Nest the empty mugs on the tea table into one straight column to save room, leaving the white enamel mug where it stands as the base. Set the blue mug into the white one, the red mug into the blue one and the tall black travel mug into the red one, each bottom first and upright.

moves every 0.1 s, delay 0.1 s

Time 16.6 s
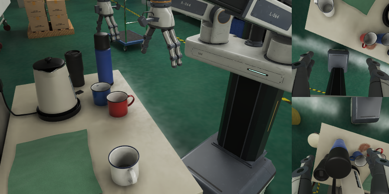C531 R457576522500600500565500424126t500425646i512574647m488574647e481523524 L512566423500600500435500576126t500575645i512426647m488426647e535513431

R501499500 L501499500
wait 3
L497503504500501501500t500495500i500505500m500505500
L492508509500503502500
L487513513500507504500t500495500i500505500m500505500
L485516516500511506500t500498501i500502501m500502501
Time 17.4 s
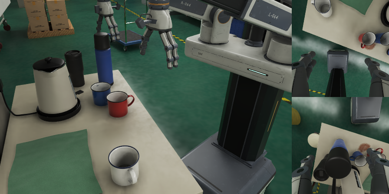C531 R457576522500600500565500424126t500425646i512574647m488574647e481523524 L509569426497600500439498579122t500570646i512431647m488431647e533516434

L484517516500515508500t500487503i500510502m500510502
L484517516499516509500t500497501i500503501m500503501
L484517516499517510500t500489502i500509502m500509502
L484517516500517510500t500506498i500496499m500496499
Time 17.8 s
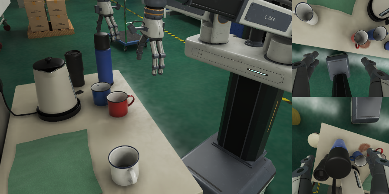C531 R457576522500600500565500424126t500425646i512574647m488574647e481523524 L501577433485599501459493591109t500563648i512437648m488437648e534523439

L484518516500517510500i500496498m500496498
R501498500 L484517516500517510500
L485517515500517509500
L485517515500517509500
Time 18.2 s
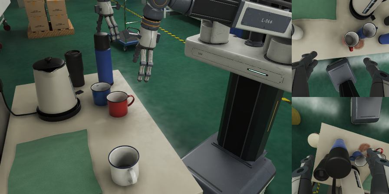C531 R457576522500600500565500424126t500425646i512574647m488574647e480522524 L494584440473596507484489598118t500568646i512434647m488434647e534531442

L484517515500517510500
L484517515500517510500
L484517516500516510500
L484517516500516510500
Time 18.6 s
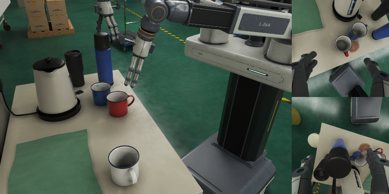C531 R457576522500600500565500424126t500425646i512574647m488574647e480522524 L487591446464592513507488599119t500569646i512433646m488433646e534538443

L484517515500517509500
L484518514500517509500
L483517515500517510500
L484517515500517510500
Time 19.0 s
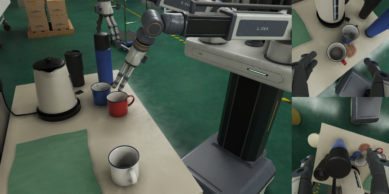C531 R457576522500600500565500424126t500425646i512574647m488574647e480522524 L480599452457587523532491594119t500569646i512433646m488433646e531547444

L484518515499517509500
L483518514499516509500
L482518515500514508500
L482519515500511507500
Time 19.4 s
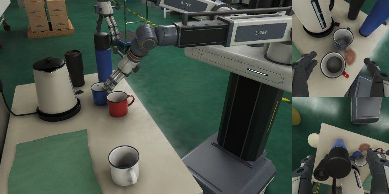C531 R457576522500600500565500424126t500425646i512574647m488574647e480522524 L471608460452581535556498583119t500569646i512433646m488433646e525558444

L484517514500507504500
L488513511500503502500
L494506506
L499501502
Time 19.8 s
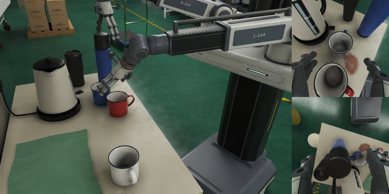C531 R457576522500600500565500424126t500425646i512574647m488574647e480522524 L466614465451579538561500579119t500569646i512433646m488433646e520564446

hold
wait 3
L502497500
hold
hold
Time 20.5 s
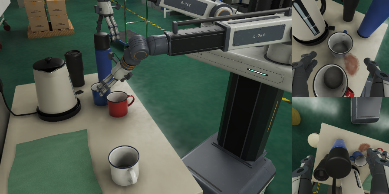C531 R457576522500600500565500424126t500425646i512574647m488574647e480522524 L466614465451579538561500579119t500569646i512433646m488433646e521564446

hold
L497503502t500492500i500508500m500508500
L492508505t500491500i500501500m500501500
L487513509t500490502i500507502m500507502
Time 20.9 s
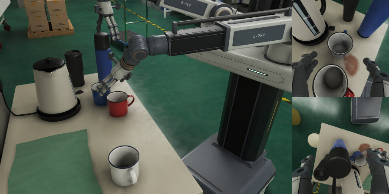C531 R457576522500600500565500424126t500425646i512574647m488574647e480522524 L464615466451579538561500579108t500563646i512438647m488438647e519565447

L484515511t500501500i500503500m500503500
L483517512t500496500
L484517512t500501499i500502499m500502499
L486514511t500498499i500504500m500504500
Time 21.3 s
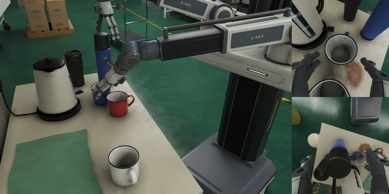C531 R457576522500600500565500424126t500425646i512574647m488574647e480522524 L457623471451579538561500579101t500559646i512441647m488441647e512572451

L488512510t500499499i500504500m500504500
L491509507t500497500
L494506505t500492501i500506501m500506501
L498502503t500480501i500516501m500516501
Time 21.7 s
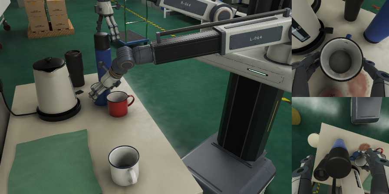C531 R457576522500600500565500424126t500425646i512574647m488574647e480522524 L453627474451579538561500579094t500556646i512445647m488445647e507576454

Lt500498500i500502500m500502500
Lt500506499i500495499m500495499
Lt500511499i500491499
Lt500501499i500503499m500502499
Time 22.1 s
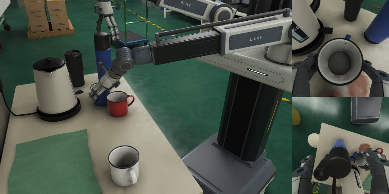C531 R457576522500600500565500424126t500425646i512574647m488574647e480522524 L453628474451579538561500579091t500555646i512446647m488447647e507576454

Lt500493500i500504500m500504500
Lt500492500m500505500
Li500505500m500505500
Lt500499500m500505500
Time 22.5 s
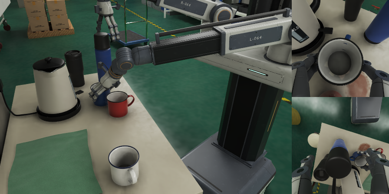C531 R457576522500600500565500424126t500425646i512574647m488574647e480522524 L453628474451579538561500579079t500548646i512452647m488452647e507576454

Li500505500m500505500
Lt500499500i500505500m500505500
Lt500502500i500505500m500499500
Lt500499500i500501500m500501500
Lt500494500i500503500m500504500
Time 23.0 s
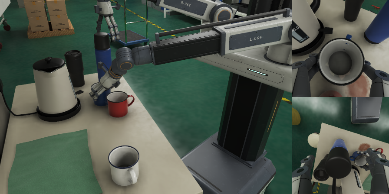C531 R457576522500600500565500424126t500425646i512574647m488574647e480522524 L453628474451579538561500579077t500549646i512455647m488455647e507576454

Lt500489500i500505500m500508500
Lt500489500i500507500
L501497500t500489499i500509499m500509499
L501491500
L501482500
L501473499500499500500i500508500
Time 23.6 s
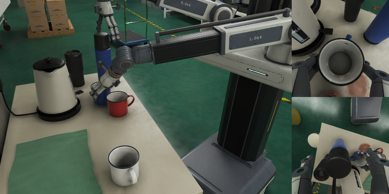C531 R457576522500600500565500424126t500425646i512574647m488574647e480522524 L453625474451579538561500579075t500548646i512456646m488456646e507573454

L502466497500498500500
L504461492501494500500
L507458485501490501500
L510459474500487501500
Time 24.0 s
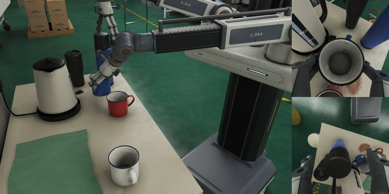C531 R457576522500600500565500424126t500425646i512574647m488574647e480522524 L453612472449579535556499583075t500548645i512456647m488456646e509564454

L513464465500485500500
L516471457500483500500
L517478452500483500500
L518484449500482500500
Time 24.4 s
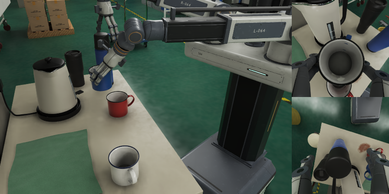C531 R457576522500600500565500424126t500425646i512574647m488574647e480522524 L459598453442579521534500594075t500548645i512456647m488456646e519551445

L518490448500482500500
L519493448500482500500
L519495447500482500500
L519497447500483500500
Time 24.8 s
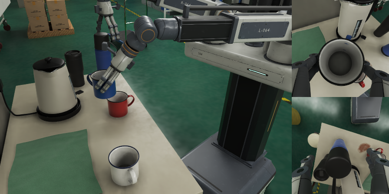C531 R457576522500600500565500424126t500425646i512574647m488574647e480522524 L465595434439579508512499599075t500548645i512456647m488456646e526549437

L519499447499483500500
L518500447499482500500
L518501448500482500500
L519503448500482500500
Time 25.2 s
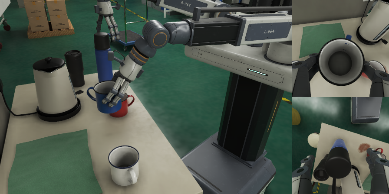C531 R457576522500600500565500424126t500425646i512574647m488574647e480522524 L472595411439579492486499599075t500548645i512456647m488456646e532549427

L519504448500482500500
L518505450500483500500
L516506454499486500500
L514506460499490500500
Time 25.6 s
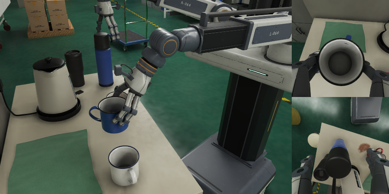C531 R457576522500600500565500424126t500425646i512574647m488574647e480522524 L480598387443579477461499592075t500548645i512456647m488456646e537551413

L513506465500494500500
L511504472500497500500
L508503479
L505500489
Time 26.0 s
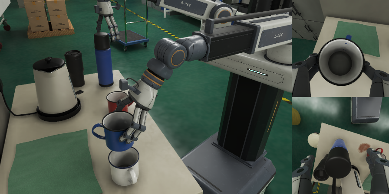C531 R457576522500600500565500424126t500425646i512574647m488574647e480522524 L484601374444579473455499589075t500548645i512456647m488456646e539554404

L502499497
hold
hold
hold
L504501496
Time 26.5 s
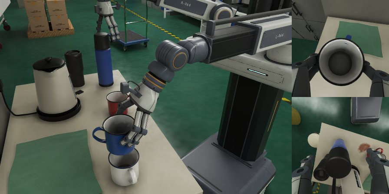C531 R457576522500600500565500424126t500425646i512574647m488574647e480522524 L484601373445579473455499590075t500548645i512456647m488456646e539554403

L506504491499499500500
L506508490
L505510494499500500500
L503510497
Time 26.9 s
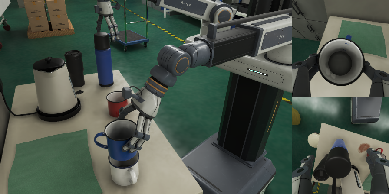C531 R457576522500600500565500424126t500425646i512574647m488574647e480522524 L486605370445579472455500589075t500548645i512456647m488456646e540557401

L502509500
L501507500
L501505501
hold
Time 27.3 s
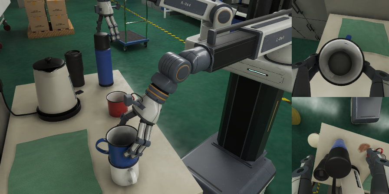C531 R457576522500600500565500424126t500425646i512574647m488574647e480522524 L486609370445578472455500589075t500548645i512456647m488456646e541560401

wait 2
L501500500t500492500i500506500m500507500
Lt500497500i500502500m500502500
Lt500501500i500499500m500499500
Lt500502500i500498500m500498500
Lt500503500i500497500m500497500
Lt500504500i500496500m500496500
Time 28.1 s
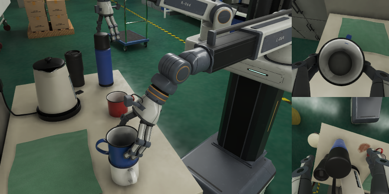C531 R457576522500600500565500424126t500425646i512574647m488574647e480523524 L486609370445578472455500589079t500550645i512454647m488454646e541560401

Lt500511500i500488500m500488500
Lt500518500i500480500m500481500
Lt500519501i500480501m500480501
Lt500512501
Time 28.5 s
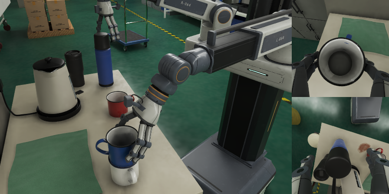C531 R457576522500600500565500424126t500425646i512574647m488574647e480522524 L486609370445578472455500589115t500568646i512435647m488435647e541560401

Lt500506500i500491499m500491499
Lt500504499m500495499
Lt500503499
hold
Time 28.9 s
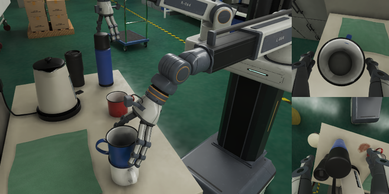C531 R457576522500600500565500424126t500425646i512574647m488574647e480522524 L486609370445578472455500589126t500575646i512427647m488426646e541560401

hold
hold
L505492503t500495500i500505500m500506500
L509486505
L514480509t500495500i500505500m500506500
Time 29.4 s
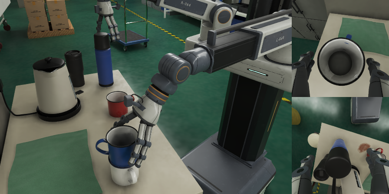C531 R457576522500600500565500424126t500425646i512574647m488574647e480522524 L487607370445578472455500589126t500573646i512429647m488429647e542558402

L516476513t500499500i500501500m500501500
L514474522t500495501i500503501m500504501
L510477530499499500500t500500501i500501500m500502500
L503482540498497499500t500496501i500504501m500505501
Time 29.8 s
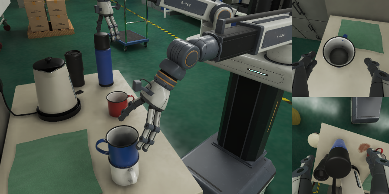C531 R457576522500600500565500424126t500425646i512574647m488574647e480522524 L492598377445578472455500589118t500568646i512433647m488433647e548551410

L497487547496495499500t500500499i500500499m500501500
L491493552495495500500t500495501i500503501m500503501
L487499554495496502500t500501499i500498499m500497499
L485503554494497503500
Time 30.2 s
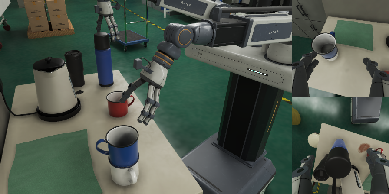C531 R457576522500600500565500424126t500425646i512574647m488574647e480522524 L491594397447577464449506586113t500566647i512435647m488436647e546550432

L486505554494498505500m500497499
L488507555495499507500
L492510555495501508500
L496512554495502509500
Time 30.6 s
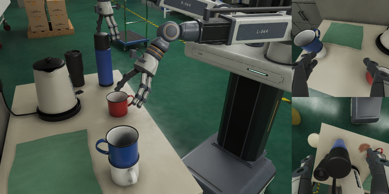C531 R457576522500600500565500424126t500425646i512574647m488574647e480522524 L485597420442569456446508584117t500568646i512433646m488434646e546556454

L501515553496504510500
L505517552498505511500
L509518549499506511500
L511518544500507510500
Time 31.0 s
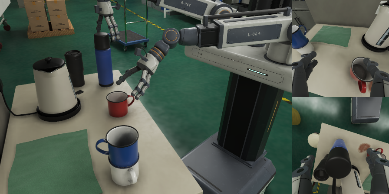C531 R457576522500600500565500424126t500425646i512574647m488574647e480522524 L485603442431557456450505586118t500568646i512433646m488434646e554567470

L510518538500507508500
L508516531501505505500
L505514525501503503500
L501512516
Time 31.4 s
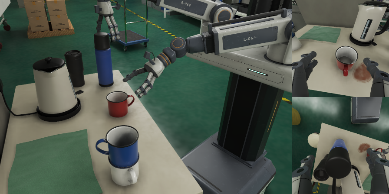C531 R457576522500600500565500424126t500425646i512574647m488574647e480522524 L489611457422550462457500590118t500568646i512433646m488434646e561575478

L498510509
L498506503
hold
hold
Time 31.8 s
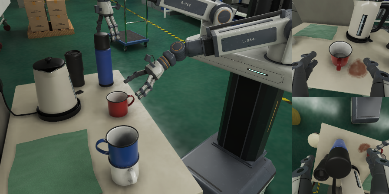C531 R457576522500600500565500424126t500425646i512574647m488574647e480522524 L488615461421549463457500590118t500568646i512433646m488434646e560578480

hold
L496502497t500490500i500509500m500509500
L491507494t500494501i500502501m500502501
L486512492t500494501i500504501m500504501
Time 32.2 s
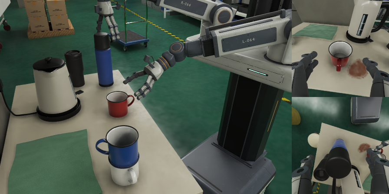C531 R457576522500600500565500424126t500425646i512574647m488574647e480522524 L486616460421550463457500590106t500561646i512438647m488438647e558579479

L483515491t500500499i500505500m500505500
L481517490t500495499m500504499
L481517490t500499499i500503499m500503499
L483514491t500498500i500504500m500503500
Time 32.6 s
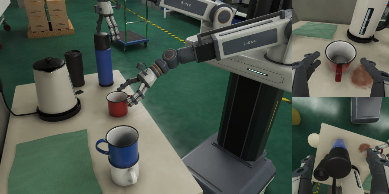C531 R457576522500600500565500424126t500425646i512574647m488574647e480522524 L478623456421550463457500590099t500558646i512442647m488442646e550585476

L487512493t500499500i500503500
L490509495t500499500i500501500m500501500
L493506496t500497500i500503500m500504500
L497502497500499500500t500498500i500501500m500501500
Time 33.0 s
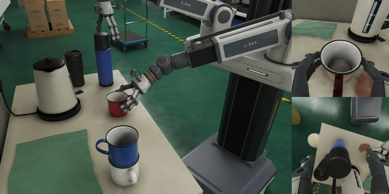C531 R457576522500600500565500424126t500425646i512574647m488574647e480522524 L473627454421550463457500591096t500557646i512444647m488444647e546589475

L500500499t500497500i500503500m500503500
Lt500499500i500499500m500499500
Lt500501500i500499500
Lt500497500i500504500m500504500
Lt500496500m500505500
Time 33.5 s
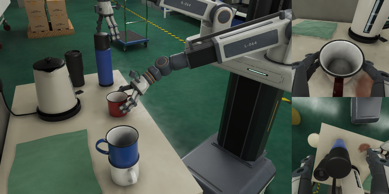C531 R457576522500600500565500424126t500425646i512574647m488574647e480522524 L473628453422550462457500590092t500555646i512446647m488446647e544590475

Lt500495500m500505500
Li500505500m500505500
Lt500498500i500505500m500505500
Lt500498500i500505500m500505500
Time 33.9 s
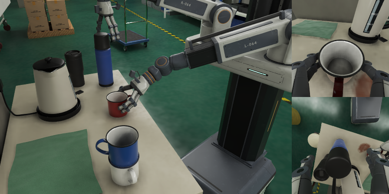C531 R457576522500600500565500424126t500425646i512574647m488574647e480522524 L473628453422550462457500590081t500551646i512452647m488452646e544590475

Lt500497500i500505500m500505500
Lt500496500i500505500m500505500
Lt500501500i500505500m500500501
Lt500498500i500501500m500502500
Lt500493500i500504500m500505500
Lt500488500i500506500m500508500
L501497500i500507500m500508500
L501491499t500488499i500509499m500509499
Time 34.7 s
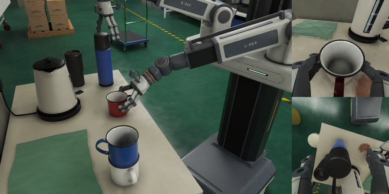C531 R457576522500600500565500424126t500425646i512574647m488574647e480522524 L473628453422550463457500590076t500549646i512456647m488455647e545590475

L501484498m500510499
L502477493
L503473486t500489500
L504470477500499500500
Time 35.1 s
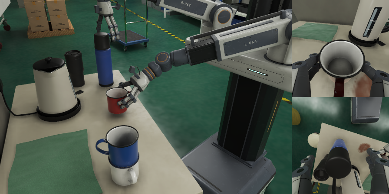C531 R457576522500600500565500424126t500425646i512574647m488574647e480522524 L473621451422550462457500590075t500549645i512457646m488456647e545585474

L505468470
L506467464500498500500
L507467459500498500500
L507468456500497500500
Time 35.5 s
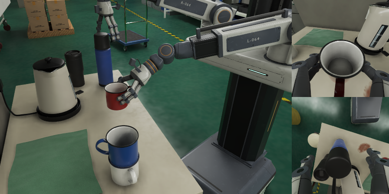C531 R457576522500600500565500424126t500425646i512574647m488574647e480522524 L475607436423550461455500589075t500549645i512457646m488456647e547572462

L507469454500497500500
L508470453500497501500
L508471453500497501500
L508472453
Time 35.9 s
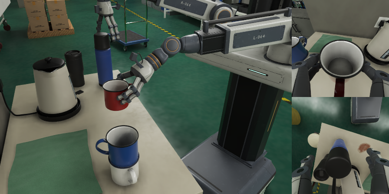C531 R457576522500600500565500424126t500425646i512574647m488574647e480522524 L477595416424550458451499587075t500549645i512457646m488456647e548563447

L508473453500498500500
L508475452500497500500
L508476451499497500500
L508480452499497500500
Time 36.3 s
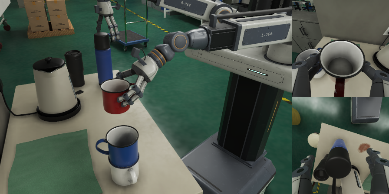C531 R457576522500600500565500424126t500425646i512574647m488574647e480522524 L480585396426550456448500586075t500549645i512457646m488456647e549555432

L508484455
L508489461500498500500
L507494466
L506499473
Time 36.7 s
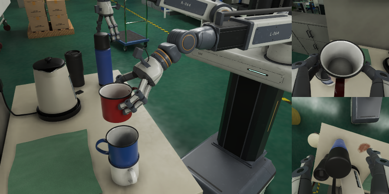C531 R457576522500600500565500424126t500425646i512574647m488574647e480522524 L483581379427551454446500584075t500549645i512457646m488456647e549551419

L505501479
L504501489
L502499497
L501498500
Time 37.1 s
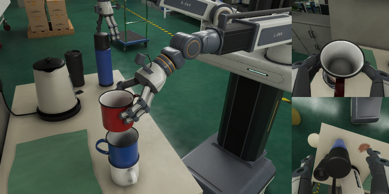C531 R457576522500600500565500424126t500425646i512574647m488574647e480522524 L484582373427551454446500584075t500549645i512457646m488456647e550552414

hold
L501499500
L504502496
L507506492
L507510491500500499500
L505512494
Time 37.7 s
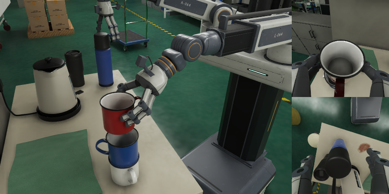C531 R457576522500600500565500424126t500425646i512574647m488574647e480522524 L485584371427551454446500584075t500549645i512457646m488456647e551554412

L503511497
L502510499
L501507500
L501505500
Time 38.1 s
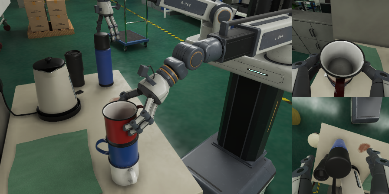C531 R457576522500600500565500424126t500425646i512574647m488574647e480522524 L486589369428551454446501584075t500549645i512457646m488456647e551558411

hold
L502500501501500500500
hold
hold
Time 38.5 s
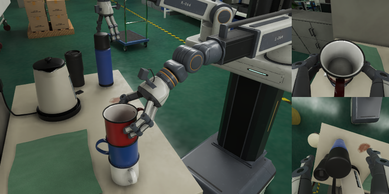C531 R457576522500600500565500424126t500425646i512574647m488574647e480522524 L486590369428551454446500584075t500549645i512457646m488456647e551558411

Lt500491500i500506500m500506500
Lt500497500i500502500m500502500
Lt500501500i500499500m500499500
Lt500502500i500498500m500498500
Lt500503500i500497500m500497500
Lt500504500i500496500m500496500
Lt500511500i500487500m500488500
Lt500516500i500480500m500480500
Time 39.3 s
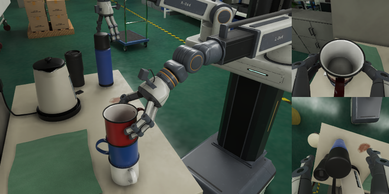C531 R457576522500600500565500424126t500425646i512574647m488574647e480522524 L486590370428552454446500584084t500553645i512453646m488452647e551558411

Lt500518501i500479501m500479501
hold
Li500491499m500491499
Lt500504499
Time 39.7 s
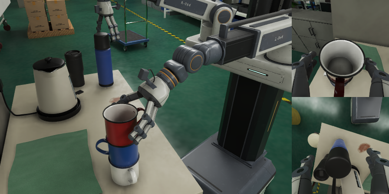C531 R457576522500600500565500424126t500425646i512574647m488574647e480522524 L486590370428552454446500584126t500573646i512430647m488429647e551558411

Lt500502499
Li500498500
hold
hold
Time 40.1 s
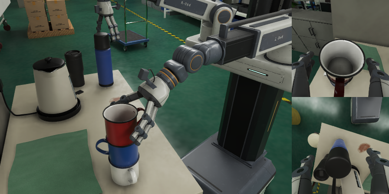C531 R457576522500600500565500424126t500425646i512574647m488574647e480522524 L486590370428552454446500584126t500575646i512426646m488426647e551558411

R500491501499500501500t500505500i500495500m500495500 L506495503
R498484501498499501500 L512490507
R491478503495497503500i500496500m500496500 L520484510
R482477506492496505500i500501500m500501500 L526481510
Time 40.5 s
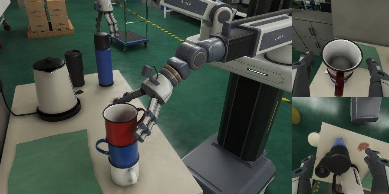C531 R455571522498600497566499425122t500430646i512569647m488569647e480518526 L490587372428552454446500584126t500575646i512426647m488426646e556556414

R473478509489496508500t500508502i500494501m500494501 L534477507500502500500
R466481510487495510500t500502500i500498500m500498500 L540473503500504500500
R462483511487495511500t500509502i500492502m500492502 L544470498500508500500
R460487511487496512500t500498499i500501499m500501499 L547468494500510500500
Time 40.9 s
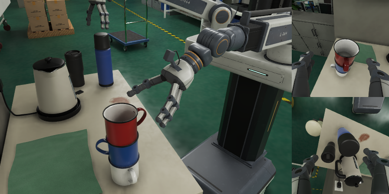C531 R441563526486597480571495430113t500435647i512565648m488565648e473513537 L506577373425552458451500587126t500575646i512426647m488426646e571548414

R461493510487498512500t500507501i500495501m500495501 L548468491500511500500
R463500508488499512500t500496499i500503499m500503499 L548468488500511500500
R468510505489500512500t500496499i500503499m500503499 L547469486500511500500
R473519502490501512500 L545471484500511500500
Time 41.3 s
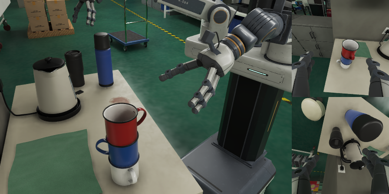C531 R426562529473590465574496433111t500436647i512564648m488564648e467514546 L523565369420552469464500593126t500575646i512426647m488426646e586540408

R480530498490502512500 L540474485500510500500
R486536495490503513500 L535477487499508500500
R493537493491504512500 L528482489500505500500
R498534492494503509500 L522486492500503500500
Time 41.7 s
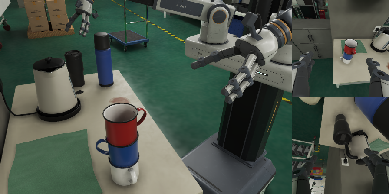C531 R417577527456576453572499430118t500432646i512567647m488567647e469535552 L540555363417552480477500597126t500575646i512426647m488426646e602531396

R500528493497502505500 L513492495
R500521495
R500511497
R500503499
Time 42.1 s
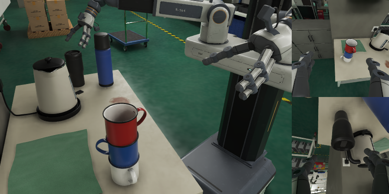C531 R417586525451573452571500429118t500432646i512567647m488567647e471544550 L543553362417552481478500598126t500575646i512426647m488426646e605529395

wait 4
R501498500
R502497500
hold
R501498501
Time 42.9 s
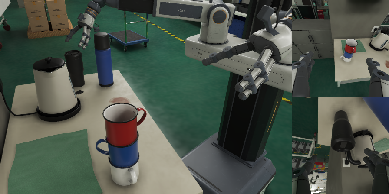C531 R417586525452573452571500429118t500432646i512567647m488567647e471544550 L543553362417552481478500598126t500575646i512426647m488426646e605529395

hold
hold
R500506498t500509500i500492500m500492500
R499514496t500512500i500488500m500488500
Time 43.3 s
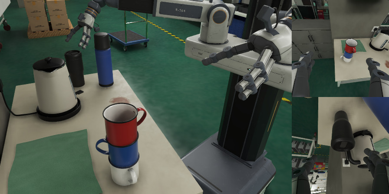C531 R417586525452573452571500429117t500432646i512567647m488567647e471545550 L543553362417552481478500598126t500575646i512426647m488426646e605529395

R499522494t500506500i500499500m500499500
R499526494t500511501i500492501m500492501
R499529493499500500500t500498500i500496500m500496500
R498529493t500498499i500497499m500497499
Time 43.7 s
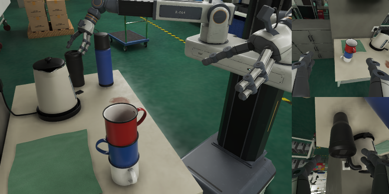C531 R416596523452573452571500429096t500445647i512558647m488558647e470554548 L543553362417552481478500598126t500575646i512426647m488426646e605529395

R499526493t500499499i500499499m500499499
R499522495t500508500i500494500m500494500
R500516496t500522500i500483500m500483500
R500511497t500500499i500501500m500501500
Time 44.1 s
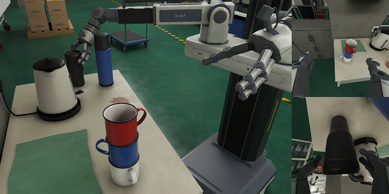C531 R415607520452573451571500429089t500447646i512552647m488552647e469562546 L543553362417552481478500598126t500575646i512426647m488426646e605529395

R501505498t500493499
Rt500489499i500510500m500510500
Rt500495500i500504500m500504500
Rt500499500
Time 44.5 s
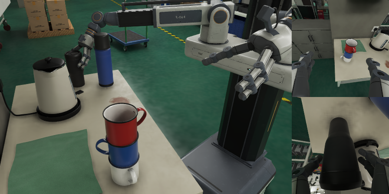C531 R415609519452573451571500429095t500443645i512555647m488555647e469564546 L543553362417552481478500598126t500575646i512426647m488426646e605529395

Rt500509500i500496500m500496500
Rt500508500
Rt500505500i500496500m500496500
Ri500496500m500496500
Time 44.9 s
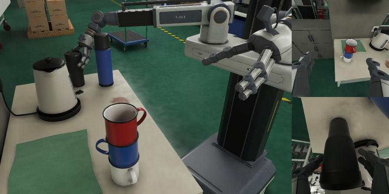C531 R415609519452573451571500429083t500450645i512550647m488550647e469564546 L543553362417552481478500598126t500575646i512426647m488426646e605529395

Ri500496500m500496500
Ri500496500m500496500
Rt500502500i500496500m500496500
Rt500503500i500496500m500495500
Rt500503500i500495500m500495500
Rt500503500i500495500m500495500
Rt500498500i500495500m500501500
Rt500503500i500497500m500497500
R500499501t500510500i500494500m500493500
Rt500515499i500491499m500489499
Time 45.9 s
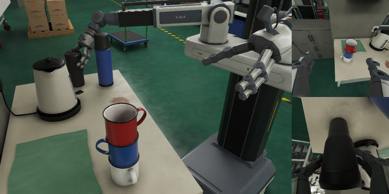C531 R415609519452573451571500429074t500453646i512544647m488544647e469564546 L543553362417552481478500598126t500575646i512426647m488426646e605529395

R501498501
R501491500t500514499i500488499m500488499
R501482500
R500471500
R501463500
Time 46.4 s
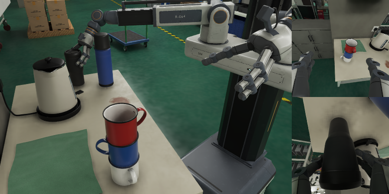C531 R415605519452573451571500429073t500454645i512543647m488543647e469559546 L543553362417552481478500598126t500575646i512426647m488426646e605529395

R501456500
R501450499500499500500
R501444498
R502441496500498500500
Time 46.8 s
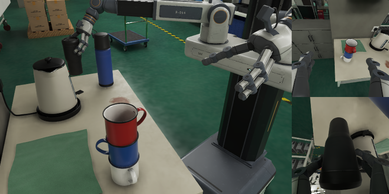C531 R415587519452573451571500430073t500454645i512543647m488543647e469542546 L543553362417552481478500598126t500575646i512426647m488426646e605529395

R503440493
R504441489500498500500
R506442484500497500500
R507444479
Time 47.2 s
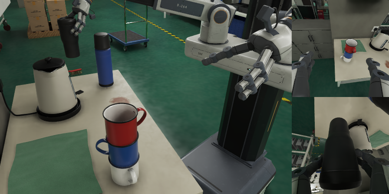C531 R416563516454574451573500431073t500454645i512543647m488543647e468522543 L543553362417552481478500598126t500575646i512426647m488426646e605529395

R509448473499498501500
R511453467499498501500
R513461460500498500500
R515468454500498500500
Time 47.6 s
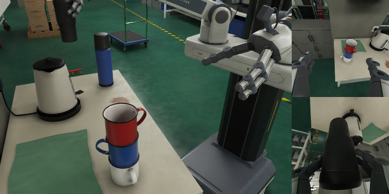C531 R419543503455573449575500434073t500454645i512543647m488543647e471506532 L543553362417552481478500598126t500575646i512426647m488426646e605529395

R517478448499497500500
R518487446
R518495445500498500500
R519499445500498500500
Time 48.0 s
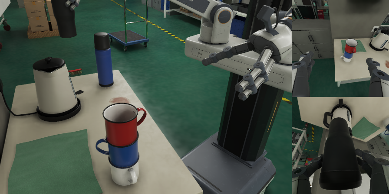C531 R426535481456573448577500436073t500454645i512543647m488543647e475502514 L543553362417552481478500598126t500575646i512426647m488426646e605529395

R520500445499497500500
R521500446
R521500447500498501500
R523499447500498501500 L501499501
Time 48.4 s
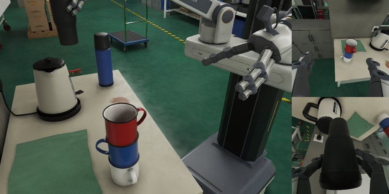C531 R433536458458573446578500438073t500454645i512543647m488543647e481503495 L543553362417552481478500598126t500575646i512426647m488426646e605529395

R525498448500498500500
R527497449500497500500
R530496451
R534495453499498500500
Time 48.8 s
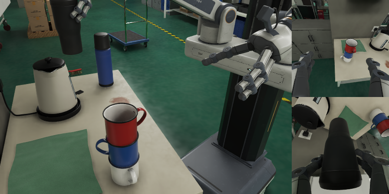C531 R443536436459573445581500441073t500454645i512543647m488543647e489503477 L543553362417552481478500598126t500575646i512426647m488426646e605529395

R535497454499498500500
R534500454500497500500
R532503452
R531504451500498500500
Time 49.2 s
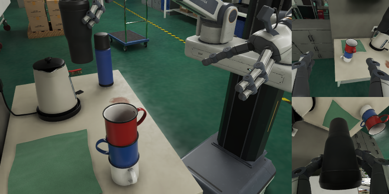C531 R456536416461573444582500443073t500454645i512543647m488543647e499503461 L543553362417552481478500598126t500575646i512426647m488426646e605529395

R530506451499498500500
R528506451499497500500
R526507452
R524508455
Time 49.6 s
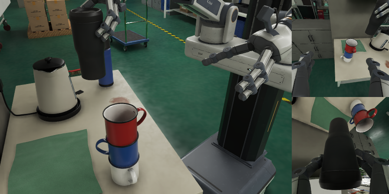C531 R468540394463573443584500446073t500454645i512543647m488543647e507506444 L543553362417552481478500598126t500575646i512426647m488426646e605529395

R522507461500499500500
R518505467
R514503474
R511502481
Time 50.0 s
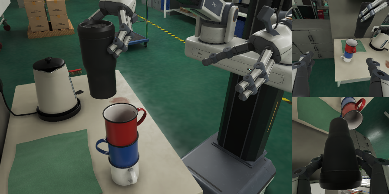C531 R476543378463573443584500446073t500454645i512543647m488543647e513508430 L543553362417552481478500598126t500575646i512426647m488426646e605529395

R507500490
hold
hold
hold
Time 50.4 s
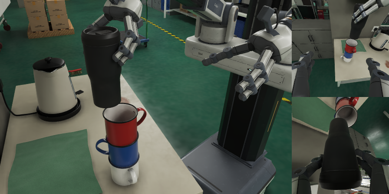C531 R478544373463573443584500446073t500454645i512543647m488543647e514509427 L543553362417552481478500598126t500575646i512426647m488426646e605529395

hold
hold
R500498503
hold
hold
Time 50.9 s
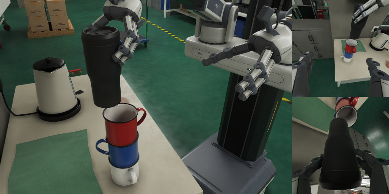C531 R477544374463573443584500446073t500454645i512543647m488543647e514509428 L543553362417552481478500598126t500575646i512426647m488426646e605529395

R501497501
hold
R502498501
R508499500
R514501498
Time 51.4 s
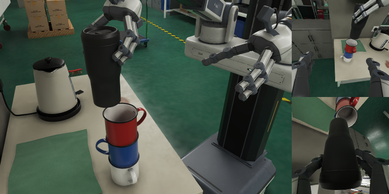C531 R478544374463573443584500446073t500454645i512543647m488543647e515509428 L543553362417552481478500598126t500575646i512426647m488426646e605529395

R518504496
R518508496
R513514498499500500500
R507518500
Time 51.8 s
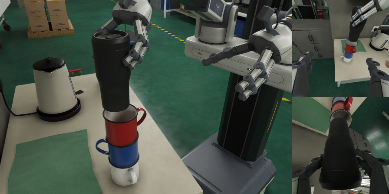C531 R484547372463573443584500446073t500454645i512543647m488543647e519511427 L543553362417552481478500598126t500575646i512426647m488426646e605529395

R503521501
R501522501
R501522501
R501522502
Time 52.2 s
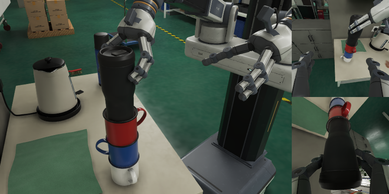C531 R485557371463573442584500446073t500454645i512543647m488543647e521521427 L543553362417552481478500598126t500575646i512426647m488426646e605529395

R501520502
R501517502
R500513501
R501510501
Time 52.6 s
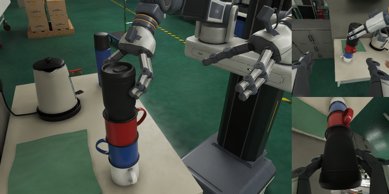C531 R485566371463573442584500446073t500454645i512543647m488543647e521528427 L543553362417552481478500598126t500575646i512426647m488426646e605529395

R501508501
R501505502
hold
hold
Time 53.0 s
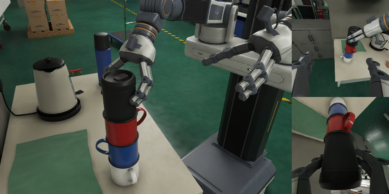C531 R485570371463573442584500446073t500454645i512543647m488543647e521531428 L543553362417552481478500598126t500575646i512426647m488426646e605529395

R501498501
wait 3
R500499501t500507500i500494500m500494500
Rt500501500i500500501m500500501
Rt500498500i500502500m500502500
Rt500497500i500503500m500503500
Rt500496500i500503500m500503500
Rt500493500i500508500m500508500
Rt500486500i500516500m500515500
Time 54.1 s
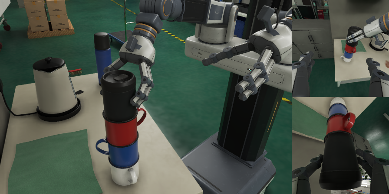C531 R485570371463573442584500446079t500450646i512546647m488546647e521531427 L543553362417552481478500598126t500575646i512426647m488426646e605529395

Rt500479500i500519500m500519500
Rt500483500i500521499m500520499
Rt500491500i500513499
Rt500494499i500508499m500508499
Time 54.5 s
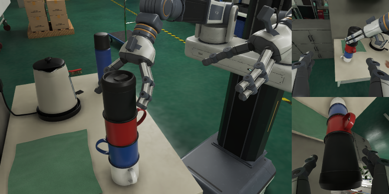C531 R485570371463573442584500446124t500429646i512570647m488569647e521531427 L543553362417552481478500598126t500575646i512426647m488426646e605529395

hold
Rt500498500i500501500
hold
hold
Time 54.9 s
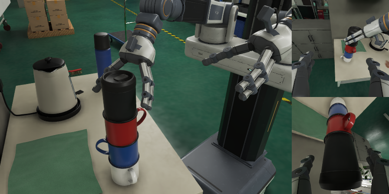C531 R485570371463573442584500446126t500425645i512574646m488574646e521531427 L543553362417552481478500598126t500575646i512426647m488426646e605529395

hold
R503493506
R507486511
R510479516
R512475520
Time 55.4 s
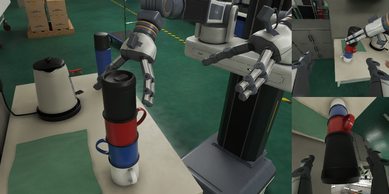C531 R487567374463573442584500446126t500425646i512574646m488574646e523527431 L543553362417552481478500598126t500575646i512426647m488426646e605529395

R514470524
R516466527
R517466527
R515469525
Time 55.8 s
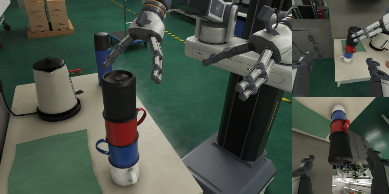C531 R493555384463573442584500446126t500425646i512574646m488574646e529517440 L543553362417552481478500598126t500575646i512426647m488426646e605529395

R513474520
R510479516
R506488509
R502495504
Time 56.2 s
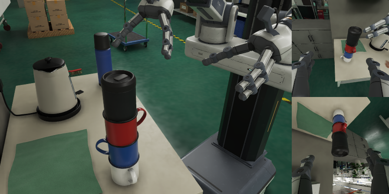C531 R498545391463573442584500446126t500425646i512574646m488574646e533511446 L543553362417552481478500598126t500575646i512426647m488426646e605529395

hold
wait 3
R500499500
hold
hold
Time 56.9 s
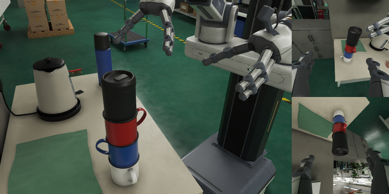C531 R498545391463573442584500446126t500425646i512574646m488574646e533511446 L543553362417552481478500598126t500575646i512426647m488426646e605529395

hold
hold
hold
hold
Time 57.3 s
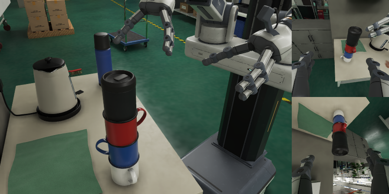C531 R498545391463573442584500446126t500425646i512574646m488574646e533511446 L543553362417552481478500598126t500575646i512426647m488426646e605529395

hold
hold
hold
hold
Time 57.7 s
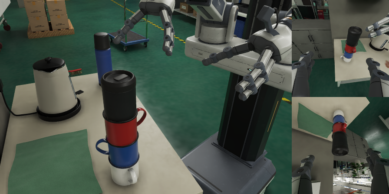C531 R498545391463573442584500446126t500425646i512574646m488574646e533511446 L543553362417552481478500598126t500575646i512426647m488426646e605529395

done
